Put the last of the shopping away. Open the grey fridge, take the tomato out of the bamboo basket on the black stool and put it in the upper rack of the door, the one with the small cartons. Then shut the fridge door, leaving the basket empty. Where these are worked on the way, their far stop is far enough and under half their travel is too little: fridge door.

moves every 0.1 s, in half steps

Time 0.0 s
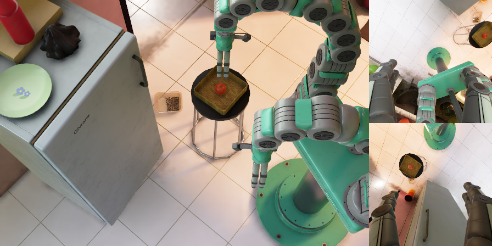C565 R512820467500600500493500400126t500425646i512574647m488574647e574749463 L534818370500600500507500600126t500575645i512426647m488426647e596751364

Lt500499500i500501500m500501500
R501510504500498500500t500506500i500494500m500494500 L495502507500500503500t500494500i500506500m500506500
R502524511498496501500t500512500i500489500m500489500 L486508517502502509500t500488500i500512500m500512500
R504548523498492504500t500511500i500489500m500489500 L473518534505504515500t500489500i500511500m500511500
R506570534500488506500t500509499i500490499m500490499 L459528551507506520500t500491500i500511500m500511500
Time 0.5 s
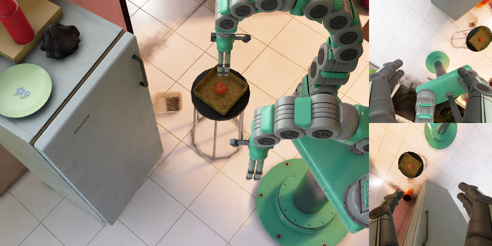C565 R512828470499600499497499400108t500437646i512562647m488562647e575750466 L529820375493600502509499600108t500563646i512438647m488438647e597752365

R508588543500484506500t500507500i500489500m500489500 L451536566509508526500t500493500i500511500m500511500
R508598546498482507500t500506500i500489500m500489500 L444540573511508531500t500495500i500511500m500511500
R508602549497482508500t500506500i500489500m500489500 L441542578510508533500t500494500i500511500m500511500
R508604552498482507500t500506500i500496500m500496500e505542554 L439544579512508535500t500493500i500511500m500511500
R509604550498480507500t500507500i500496500m500496500e502544551 L439544579512510535500t500492500i500511500m500511500
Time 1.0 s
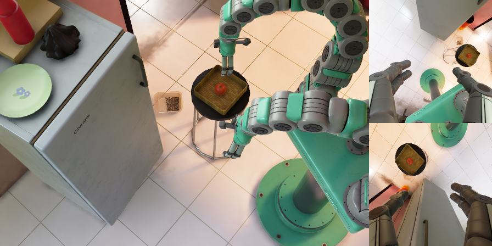C565 R514854483493600496514497401085t500447646i512549647m488549647e577760480 L513831395467594512518493598081t500553646i512455647m488455647e598756372

R509602550498480507500t500501500i500499500m500499500 L438544578512510535500t500492500i500511500m500511500
R509602550498482507500t500505501i500491500m500491500 L441544578512508535500t500492500i500511500m500511500
R509604550499482508500t500500499i500498500m500498500 L441544578512508535500t500491500i500505500m500505500
R508604552499482508500t500502500i500499500m500499500 L439544579512510535500t500491500i500505500m500505500
R509602550498482507500t500514499i500492500m500492500 L438544578512510535500t500491500
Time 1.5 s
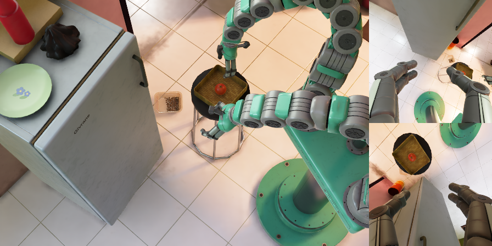C565 R516882495488599492531496405076t500451646i512544647m488544647e576774497 L496841415443579524528491595057t500540646i512466647m488466647e593764379

R509602550498482507500t500503500i500502500m500502500 L439546576512508535500t500498499i500504499m500504499
R508602552498482507500 L439548579512508535500t500487497i500511497m500511497
R508604552499482508500 L439544579512510535500t500496500i500500499m500500499
R510604552499482508500 L438546578512510535500t500491499i500504500m500504500
R510602552498482507500e479568571 L438548578512508535500t500502501i500495502m500495502
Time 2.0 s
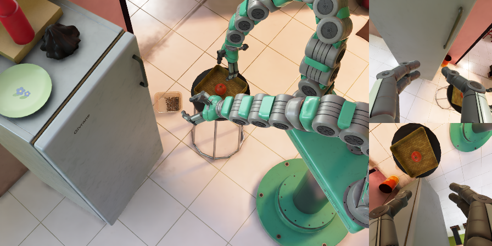C565 R518910509483598487547497412075t500453646i512546647m488546647e571791516 L480853436426556536539492592041t500530645i512472646m488472646e581777387

R508604552498482507500 L438548578512508535500i500496501m500496501
R509604550498482507500 L438546578512508535500e426580537
R509604550500482506500 L436546579512508535500e425588544
R509604550500482506500 L438544581512510535500e424594547
R508604552499482508500 L438546578512510535500
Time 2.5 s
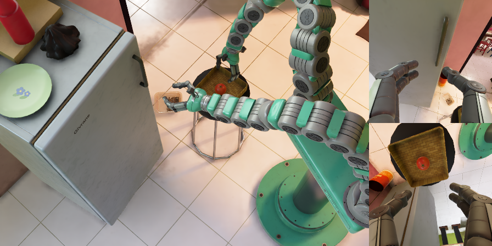C565 R520937521480596481562497421075t500453646i512546647m488546647e567814536 L463864457416529547548496588048t500533645i512468647m488468647e562798398

R509598550501482507500 L441546575512508532500
R508590546500484506500 L447542567511508531500
R506572534501488504500 L461534552508506525500
R504548526503492503500 L472524535506504516500
R503526516501496502500 L483510520504502510500
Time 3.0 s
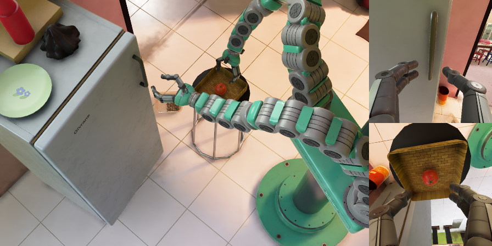C565 R521956531478595478571500429075t500453646i512546647m488546647e570835550 L451871471415509552552500585048t500533645i512468647m488468647e548819409

R501512507 L492508509
R500504503 L498506504
hold
hold
L498500501t500499500i500501500m500501500
L490502506t500495500i500505500m500505500
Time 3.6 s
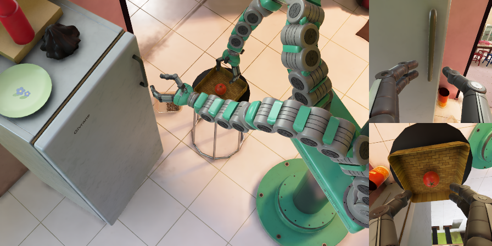C565 R521957531478595478571500429075t500453646i512546647m488546647e570837550 L451872472415507552553500585048t500533645i512468647m488468647e547821410

L478502514
L463502524501502502500t500495500i500505500m500505500
L452500531t500499500i500501500m500501500
L454504529t500492498i500506499m500506499
L461504526t500498500i500502500m500502500
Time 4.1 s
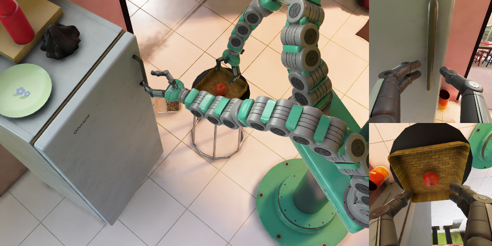C565 R521957531478595478571500429075t500453646i512546647m488546647e570837550 L441873478416507553554500584035t500526645i512474646m488474646e541827415

L470502518t500494499i500505499m500505499
L478500514t500488497i500510498m500510498
L487502509t500497501i500504501m500504501
L494504502t500498501i500503501m500503501
L497502500t500499502i500502501m500502501
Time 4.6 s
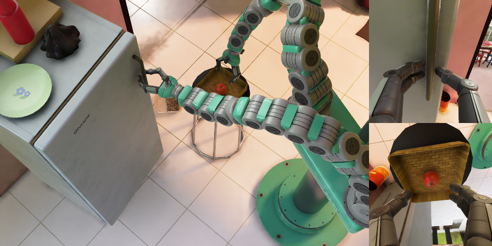C565 R521957531478595478571500429075t500453646i512546647m488546647e570837550 L436873481416507553553500584020t500518645i512481646m488481646e539831418

L498502501t500497501i500505500m500505500
L497500503t500496500i500505500m500505500
Lt500495500i500505500m500505500
Lt500495500i500505500m500505500
Lt500495500i500505500m500505500
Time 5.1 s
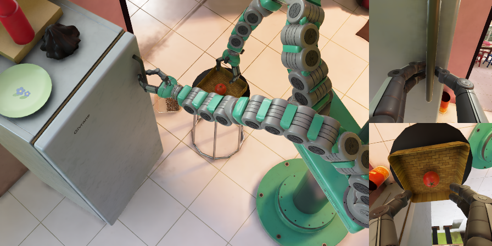C565 R521957531478595478571500429075t500453646i512546647m488546647e570837550 L435873482416507553553500585008t500513646i512488647m488487647e538831418

Lt500501500i500505500m500505500
Lt500501500i500505500m500500499
Lt500491497i500505498m500506498
L508500493500502500500t500479490i500512494m500514494
L518500484500506500500t500471483i500519489m500522489
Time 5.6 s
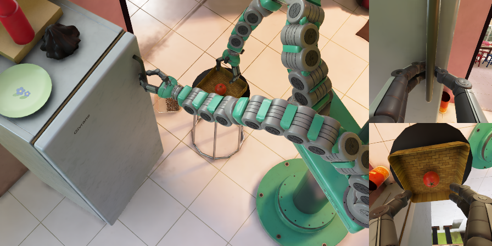C565 R521957531478595478570500429075t500453646i512546647m488546647e570837550 L436873481416506554554500584002t500510645i512491647m488490647e538831417

L530500471500510500500t500471482i500521488m500523488
L546500458499512498500t500471482i500522488m500524488
L558500442499516498500t500473483m500523488
L562500428502518499500t500478487
L562500422502522499500t500482488i500515492m500515491
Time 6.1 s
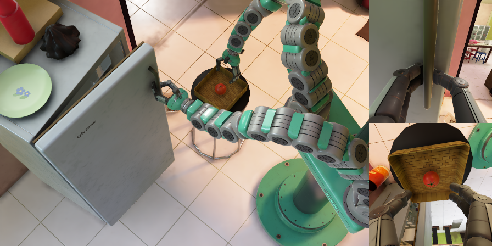C565 R521957531478595478571500429075t500453646i512546647m488546647e570837550 L450873468424507564564500576000t500500641i512499643m488498644e541824403

L563502417500522500500
L563500411500522500500t500481488
L559502409500522500500
L554500406500520500500
L550500401499520498500
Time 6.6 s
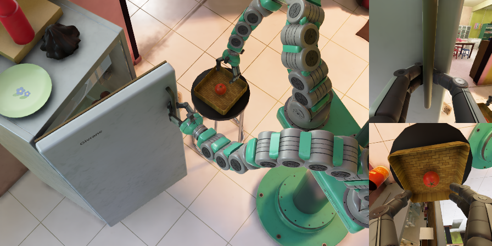C565 R521957531478595478571500429075t500453646i512546647m488546647e570837550 L465873445436507576577501564000t500500641i512499643m488498643e543817379

L547500401500518497500m500516492
L543502400502518499500
L536500398500516500500m500516491
L532502396500514500500
L527500394500514500500i500516492
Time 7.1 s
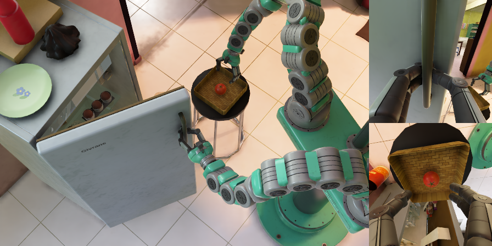C565 R521957531478595478571500429075t500453646i512546647m488546647e570837550 L476873419446507584584500554000t500500641i512499643m488498644e545814355

L523500392502514499500
L519500391500512500500
L515500392500510500500t500481487
L509500391500508500500
L505500393502506499500
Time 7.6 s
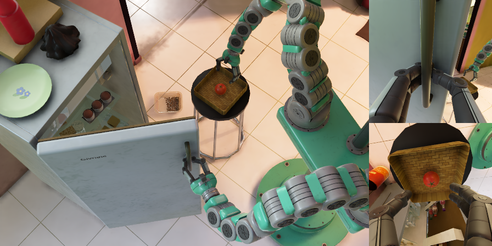C565 R521957531478595478571500429075t500453646i512546647m488546647e570837550 L480873391454507589589500546000t500499641i512499644m488498644e546815333

L499502392500506500500
L495500393
L491500392500502500500m500517490
L486500393500502500500
L483500395
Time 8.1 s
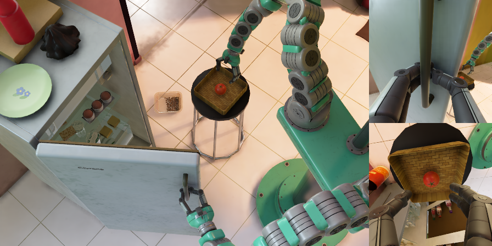C565 R521957531478595478571500429075t500453646i512546647m488546647e570837550 L477873363458507590591500542000t500498641i512498644m488497644e546819311

L480500401
L481500414t500482488i500517491
L484500429m500518490
L489500451i500518490
L495500467500496500500m500519490
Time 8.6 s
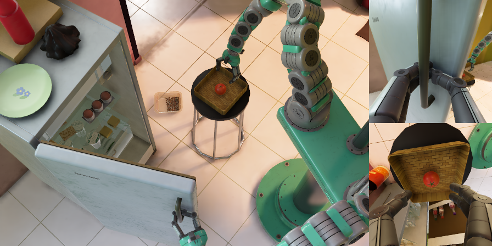C565 R521957531478595478571500429075t500453646i512546647m488546647e570837550 L471873346459507591591500541000t500497641i512497644m488496644e546826296

L501500480
L502500487
Lt500485490i500517491m500518491
Lt500491494i500512494m500513494
Lt500496497i500507497m500508497
L507500496t500502500i500503499m500503499
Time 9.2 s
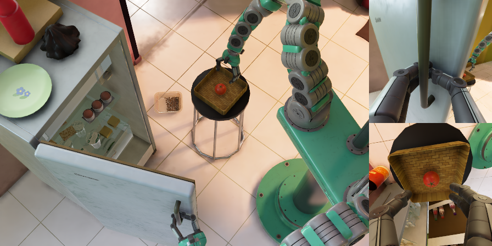C565 R521957531478595478571500429075t500453646i512546647m488546647e570837550 L470873344458507591591500542000t500498641i512496645m488495645e546827294

R500502500t500502500i500498500m500498500 Lt500507503i500498502m500499501
R497512497 Lt500507502i500499501
R495524494t500501500
R491540487t500502500i500498500m500498500 Lt500495497i500510495m500511495
R488554484t500501500i500499500m500499500 L503500497t500484491i500519490m500520490
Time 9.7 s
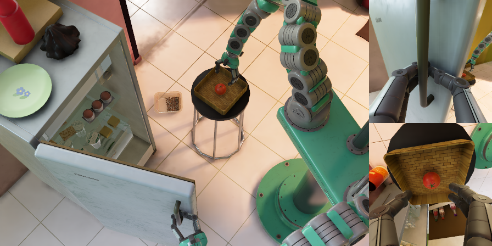C565 R520962530478595478570500429072t500455646i512544647m488544647e566841551 L471873344458507590591500542000t500502641i512492647m488491647e546826294

R487564482 Lt500479486i500523487m500524486
R486564483t500502500i500497500m500497500 Lt500483489m500522488
R488554486i500498500m500498500
R491544489t500506500i500495500m500495500 L506500498t500485490m500521489
R492530494t500504500
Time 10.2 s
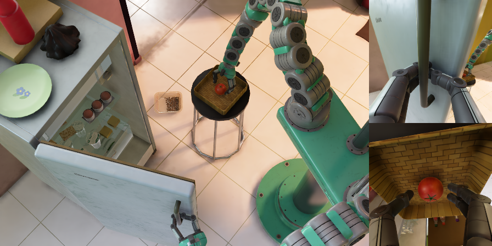C565 R517977526478595478571500429066t500458646i512541647m488541647e555853552 L471873344458507590591500542000t500496639i512495645m488494645e546826294

R495522494t500505500i500495500m500495500
R497514497t500505500i500495500m500495500
R499508498t500505500i500495500m500495500 Li500521490
Rt500505500i500495500m500495500
R500502500t500505500i500495500m500495500
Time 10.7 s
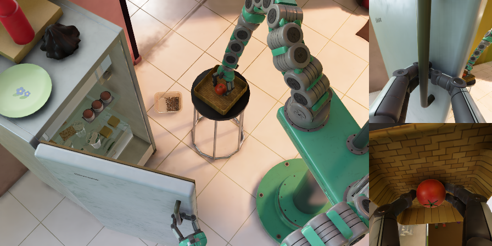C565 R516981525478595478571500429052t500465646i512534647m488534647e552856552 L471873344458507590591500542000t500496639i512495645m488494645e546826294

Rt500501500i500499500m500499500 Li500521489
Rt500504499i500497499m500497499
Rt500508498i500494499m500494499
Rt500510498i500493499m500493499
R500498500
R500488500i500492499m500492499
R500474500
R500456500t500509498
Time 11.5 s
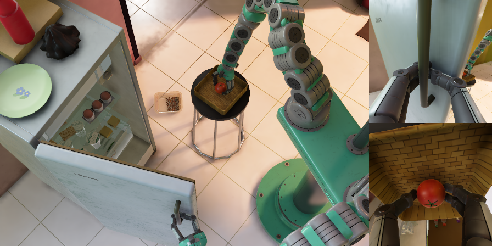C565 R516977525478595478570500429049t500466645i512533647m488532647e553853552 L471873344458507590591500542000t500496639i512495645m488494645e546827294

R502442499
R502436499
R500438500e537454491
R498452501
R498468501
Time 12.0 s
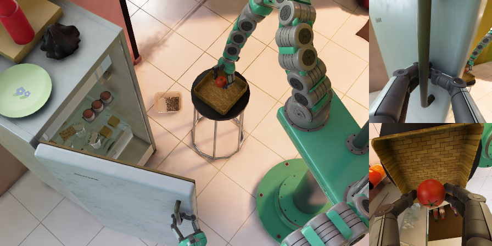C565 R516962525478595478570500429049t500467645i512533647m488532647e560841549 L471873344458507590591500542000t500496639i512495645m488494645e546827294

R500486500
R500494500
Li500521488
hold
R499500498
R491498487500498500500
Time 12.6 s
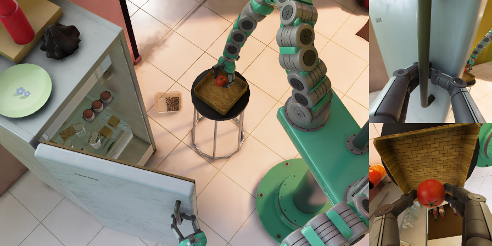C565 R516961525478595478571500429049t500467645i512533647m488532647e561840549 L471873344458507590591500542000t500496639i512495645m488494645e546827294

R482494470500496500500 Li500521489
R470490450501494502500
R460488429501492502500
R454486413501490502500 Lm500520490
R447482405500490503500
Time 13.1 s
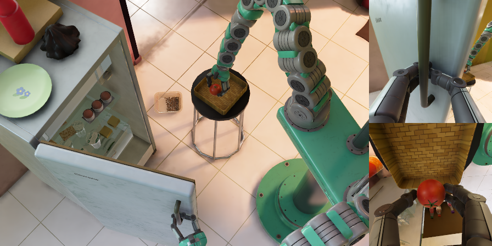C565 R507959510479595478575501433049t500467645i512533647m488532647e544835539 L471873344458507590591500542000t500496639i512495645m488494645e546826294

R447482403500490503500
R447480403500490503500
R449480401500490503500
R450482403500490503500
R452482402500490503500
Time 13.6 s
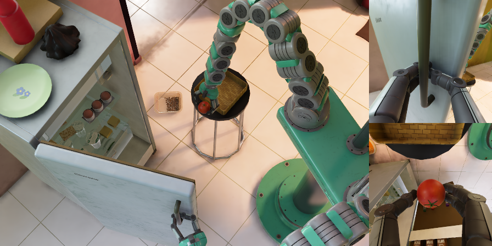C565 R494954484479595477580503441049t500467645i512533647m488532647e523828516 L471873344458507590591500542000t500496639i512495645m488494646e546826294

R452480402500490503500
R453480400500490503500
R455478399500490503500
R458476399500490503500
R460476399500490503500
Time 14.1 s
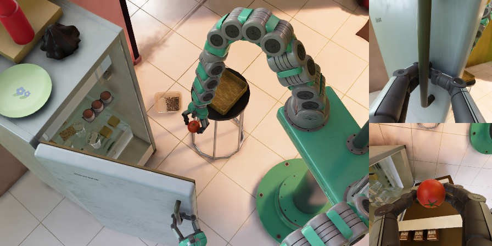C565 R481949458480595476585505448049t500467645i512533647m488532647e511823491 L471873344458507590591500542000t500496639i512495645m488494646e546826294

R462478398500490503500
R466478397500490503500
R469480394500490503500
R469482394500490503500
R469484394500490503500
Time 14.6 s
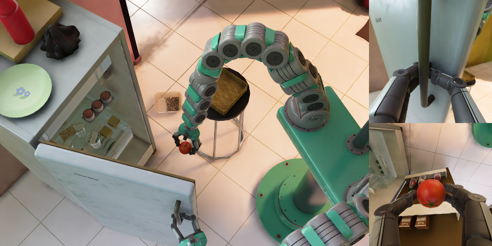C565 R472943430481595475590507456049t500467645i512533647m488532647e504820467 L471873344458507590591500542000t500496639i512495645m488494646e546826294

R471484393500488503500
R474486393501488502500
R472488392501490502500e485500407
R472488392501490504500
R476490393501488504500
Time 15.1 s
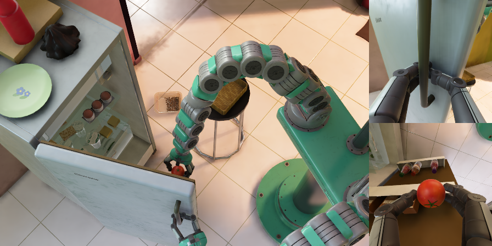C565 R465940401482595474594509466049t500467645i512533647m488532647e500820444 L471873344458507590591500542000t500496639i512495645m488494646e546826294

R477492403500490503500
R481494414500492503500
R485494437500494503500
R494498460
R496498480498498501500
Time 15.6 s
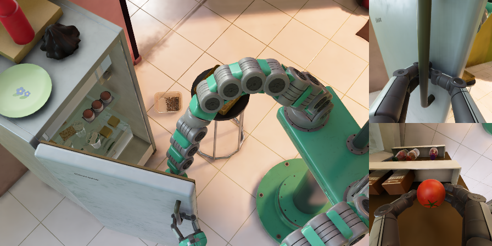C565 R460938382483595473596510472049t500467645i512533647m488532647e499822429 L471873344458507590591500542000t500496639i512495645m488494646e546826294

hold
R497498497
hold
hold
R498498501
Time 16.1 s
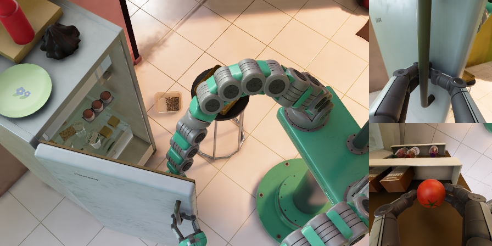C565 R460938380482594473596510473049t500467645i512533647m488532647e499822428 L471873344458507590591500542000t500496639i512495645m488494646e546826294

hold
hold
R498516494
R495534488
R493550485 Li500521488
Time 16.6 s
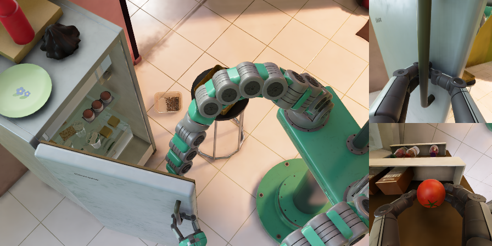C565 R459943379482594472596510473049t500467645i512533647m488532647e498825427 L471873344458507590591500542000t500496639i512495645m488494646e546826294

R494560487
R498570491
R500568494
R502554499
R500542500
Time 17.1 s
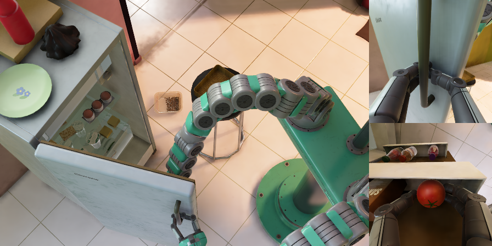C565 R458959377483595473596510473049t500467645i512533647m488532647e494839422 L471873344458507590591500542000t500496639i512495645m488494646e546826294

R499530498
R500522500
R498512501501500502500
hold
hold
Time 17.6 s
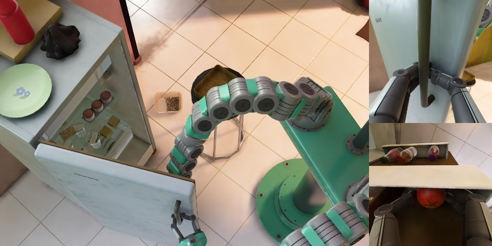C565 R458963377482595473596511473048t500467645i512533647m488532647e494843420 L471873344458507590591500542000t500496639i512495645m488494646e546826294

Rt500506499i500495499m500495499
Rt500502500i500498500m500498500
Rt500499500i500501500m500501500
Rt500499500i500501500m500501500
Rt500499500i500502500m500502500
Rt500498500i500503500m500502500
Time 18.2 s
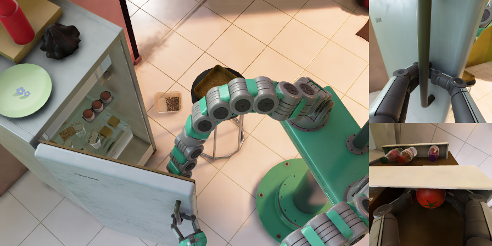C565 R458963377482595473596511473053t500464645i512534647m488534647e493843420 L471873344458507590591500542000t500496639i512495645m488494646e546826294

Rt500497500i500503500m500503500
hold
R500498500
R502486499
R502468499
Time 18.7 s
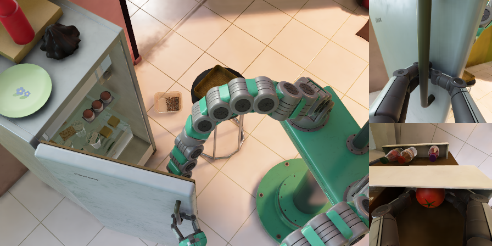C565 R458962377482595473596511473058t500462645i512537647m488537647e494842420 L471873344458507590591500542000t500496639i512495645m488494646e546826294

R500444500
R500426503
R504416517499502498500
R507420536499504498500
R511448567500508497500
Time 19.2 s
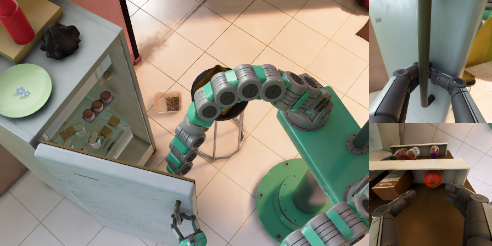C565 R459943381481594473595511471058t500462645i512537647m488537647e497826427 L471873344458507590591500542000t500496639i512495645m488494646e546827294

R514484596500510497500
R519500611499510496500
R519502611497510497500t500497500i500503500m500503500
R522504611497512497500t500492500i500508500m500508500
R526506610499512496500t500487500i500514500m500513500
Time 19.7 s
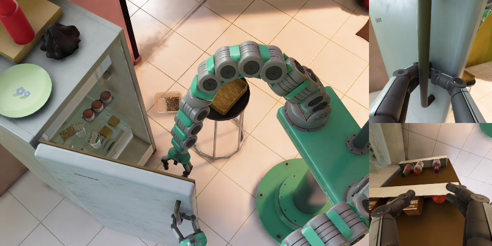C565 R464942408480594473592509462064t500459646i512540647m488540647e499821450 L471873344458507590591500542000t500496639i512495645m488494646e546827294

R523504609500510497500t500484500i500517500m500517500
R525504608500510497500t500487500i500514500m500514500
R526504607500510497500t500492500
R529502607500510497500
R532504607500510497500
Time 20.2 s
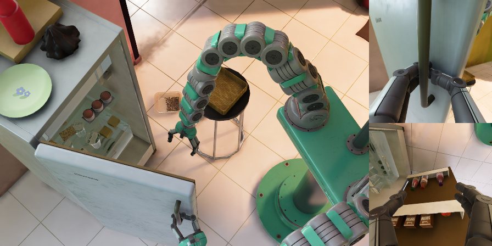C565 R471943437479595475588507453099t500442646i512558647m488558647e505820475 L471873344458507590591500542000t500496639i512495645m488494646e546827294

R535504607499510496500
R536504606499510496500
R539502603500508497500
R545504601500508497500
R548504598500510497500
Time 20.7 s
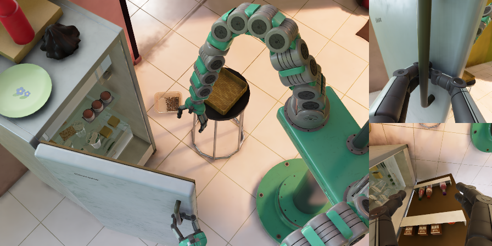C565 R481944465479595475584504446099t500441646i512558647m488558647e517821500 L471873344458507590591500542000t500496639i512495645m488494646e546827294

R547504591500510497500
R543504580500508497500
R530502559
R520500538502504499500e522500529
R510500521e508498509
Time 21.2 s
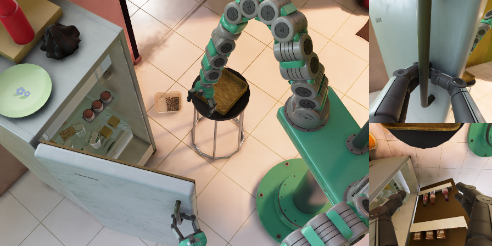C565 R490944484479595476580503441099t500441646i512558647m488558647e529822516 L471873344458507590591500542000t500496639i512495645m488494646e546827294

Re500498503
R498500501500500500500
hold
L506500498
L509500508
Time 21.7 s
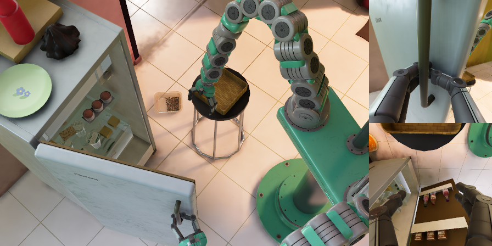C565 R491944485479595477580503440099t500441646i512558647m488558647e530822517 L471873344458507590591500542000t500495639i512495645m488494646e546826294

L515500524
L521500543
L525500560
L528500579
L529500594
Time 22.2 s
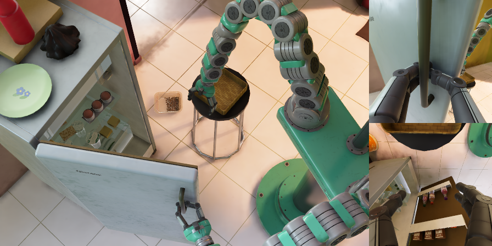C565 R491944484479595477580503440099t500441646i512558647m488558647e529822517 L475873356457507590590500543000t500496639i512496645m488495645e547822304

L525500602i500520489
L521500609500498500500e500478579
L516500610500496500500
L509500611500496500500
L503500611500496500500t500484489
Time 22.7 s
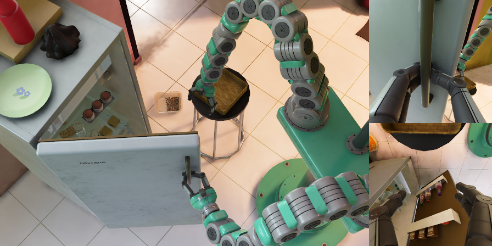C565 R491944484479595477580503440099t500441646i512558647m488558647e529822517 L479873384455507589589500545000t500496640i512496645m488497645e547816325

L499500612500496500500
R500500500 L494500609500494500500m500517491
L488500605499492498500
L483500605499492498500t500483488i500519490m500516491
L477500608498492501500
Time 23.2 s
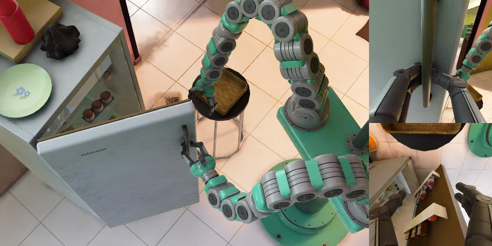C565 R491944484479595477580503440099t500441646i512558647m488558647e529822517 L477873412449507586586499551000t500497640i512497644m488498645e546814348

L473500606498490501500m500518489
L467500603500488500500
L462500599499486498500t500482487i500517491
L459500596497486500500
L453500596498486501500
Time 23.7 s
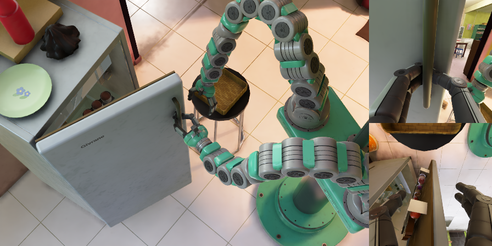C565 R491944484479595477580503440099t500441646i512558647m488558647e529822517 L469873439440507579580500561000t500498641i512498644m488499644e544816371

L449500594500484500500t500481487i500515493m500517490
L444500588500482500500i500517491
L441500585497480500500t500482488
L434500583497478500500
L432500580500478500500
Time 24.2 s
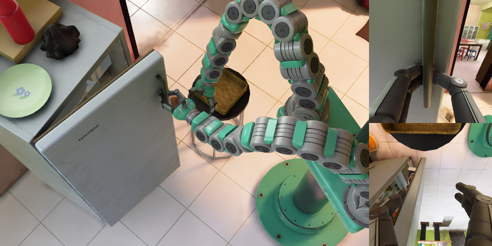C565 R491944484479595477580503440099t500441646i512558647m488558647e529822517 L454873464428507569569500573000t500498641i512500643m488499644e541821395

L432500572500478500500
L434500565500478500500
L443500550500482500500
L452500536500484500500
L464500523500488500500
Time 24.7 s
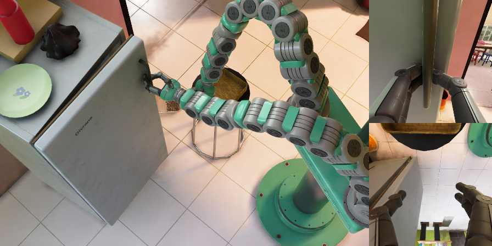C565 R491944484479595477580503440099t500441646i512558647m488558647e529822517 L438873480417507556556500583000t500498640i512500643m488499644e539830415

L472500516500492500500
L481500509498492501500
L485498505
L493500498500496500500
hold
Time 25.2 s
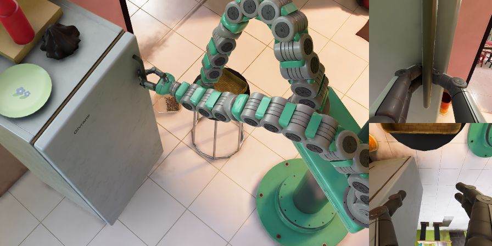C565 R491944484479595477580503440099t500441646i512558647m488558647e529822517 L433873484414507551551500586000t500498641i512500643m488499644e538833421

hold
L504500489500502500500t500486491i500512494m500513493
L508500485t500495497i500504498m500505498
L510500484500502500500t500501500i500500499m500499500
L511498482498502501500i500500499
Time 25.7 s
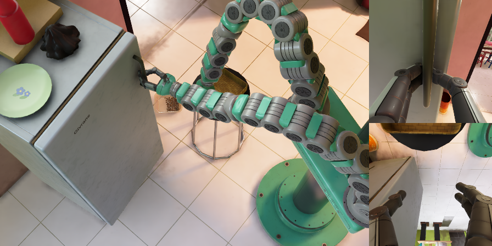C565 R491944485479595477580503440099t500441646i512558647m488558647e530822517 L434873484415507552552500585000t500499641i512498645m488497646e538833420

L512498484t500501499i500499499m500499499
L511498485501502502500t500501499i500499499m500499499
L508498485t500506500i500495499m500494499
L508498485t500518503i500486501m500487500
L512496484t500530504i500480502m500481501
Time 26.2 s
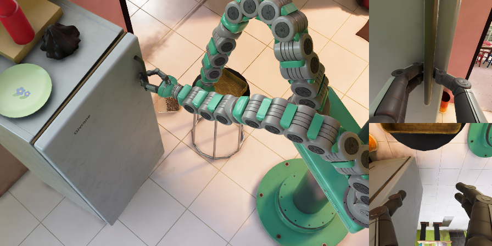C565 R491944484479595477580503440099t500441646i512558647m488558647e529822517 L436873482415507553553500585002t500509643i512491645m488489646e539832418

L521496482t500532501i500477501m500478500
L527496479t500521500i500478500m500480500
L531498478t500507500i500488500m500489500
L543494470t500498501i500496500
L555494463
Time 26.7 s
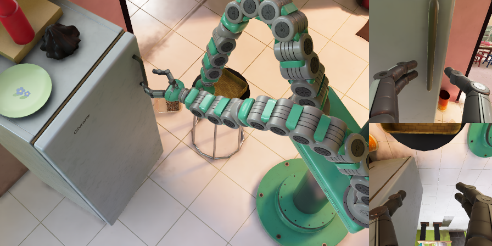C565 R491944485479595477580503440099t500441646i512558647m488558647e530822517 L444873476415507553553500585053t500536645i512466646m488467646e543826414

L558494463
L553496467
L539494474
L525498483
L512498492
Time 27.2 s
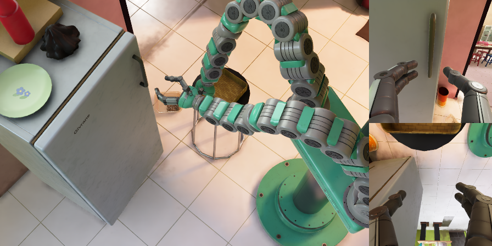C565 R491944484479595477580503440099t500441646i512558647m488558647e530822517 L456871468415506553553500585051t500534645i512467646m488467646e549819408

hold
hold
hold
hold
hold
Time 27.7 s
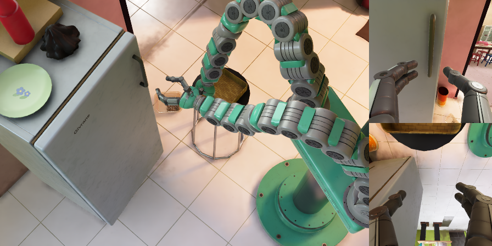C565 R491944485479595477580503440099t500441646i512558647m488558647e529822517 L456871468415507553553500585051t500534645i512467646m488467646e549819407

hold
hold
hold
hold
hold
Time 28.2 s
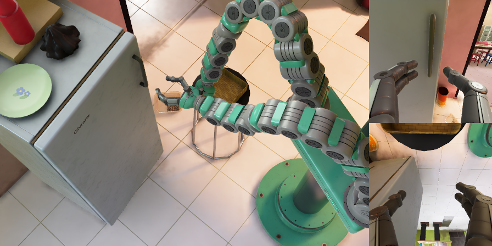C565 R491944485479595477580503440099t500441646i512558647m488558647e529822517 L456871468415507553553500585051t500534645i512467646m488467646e549819407

done
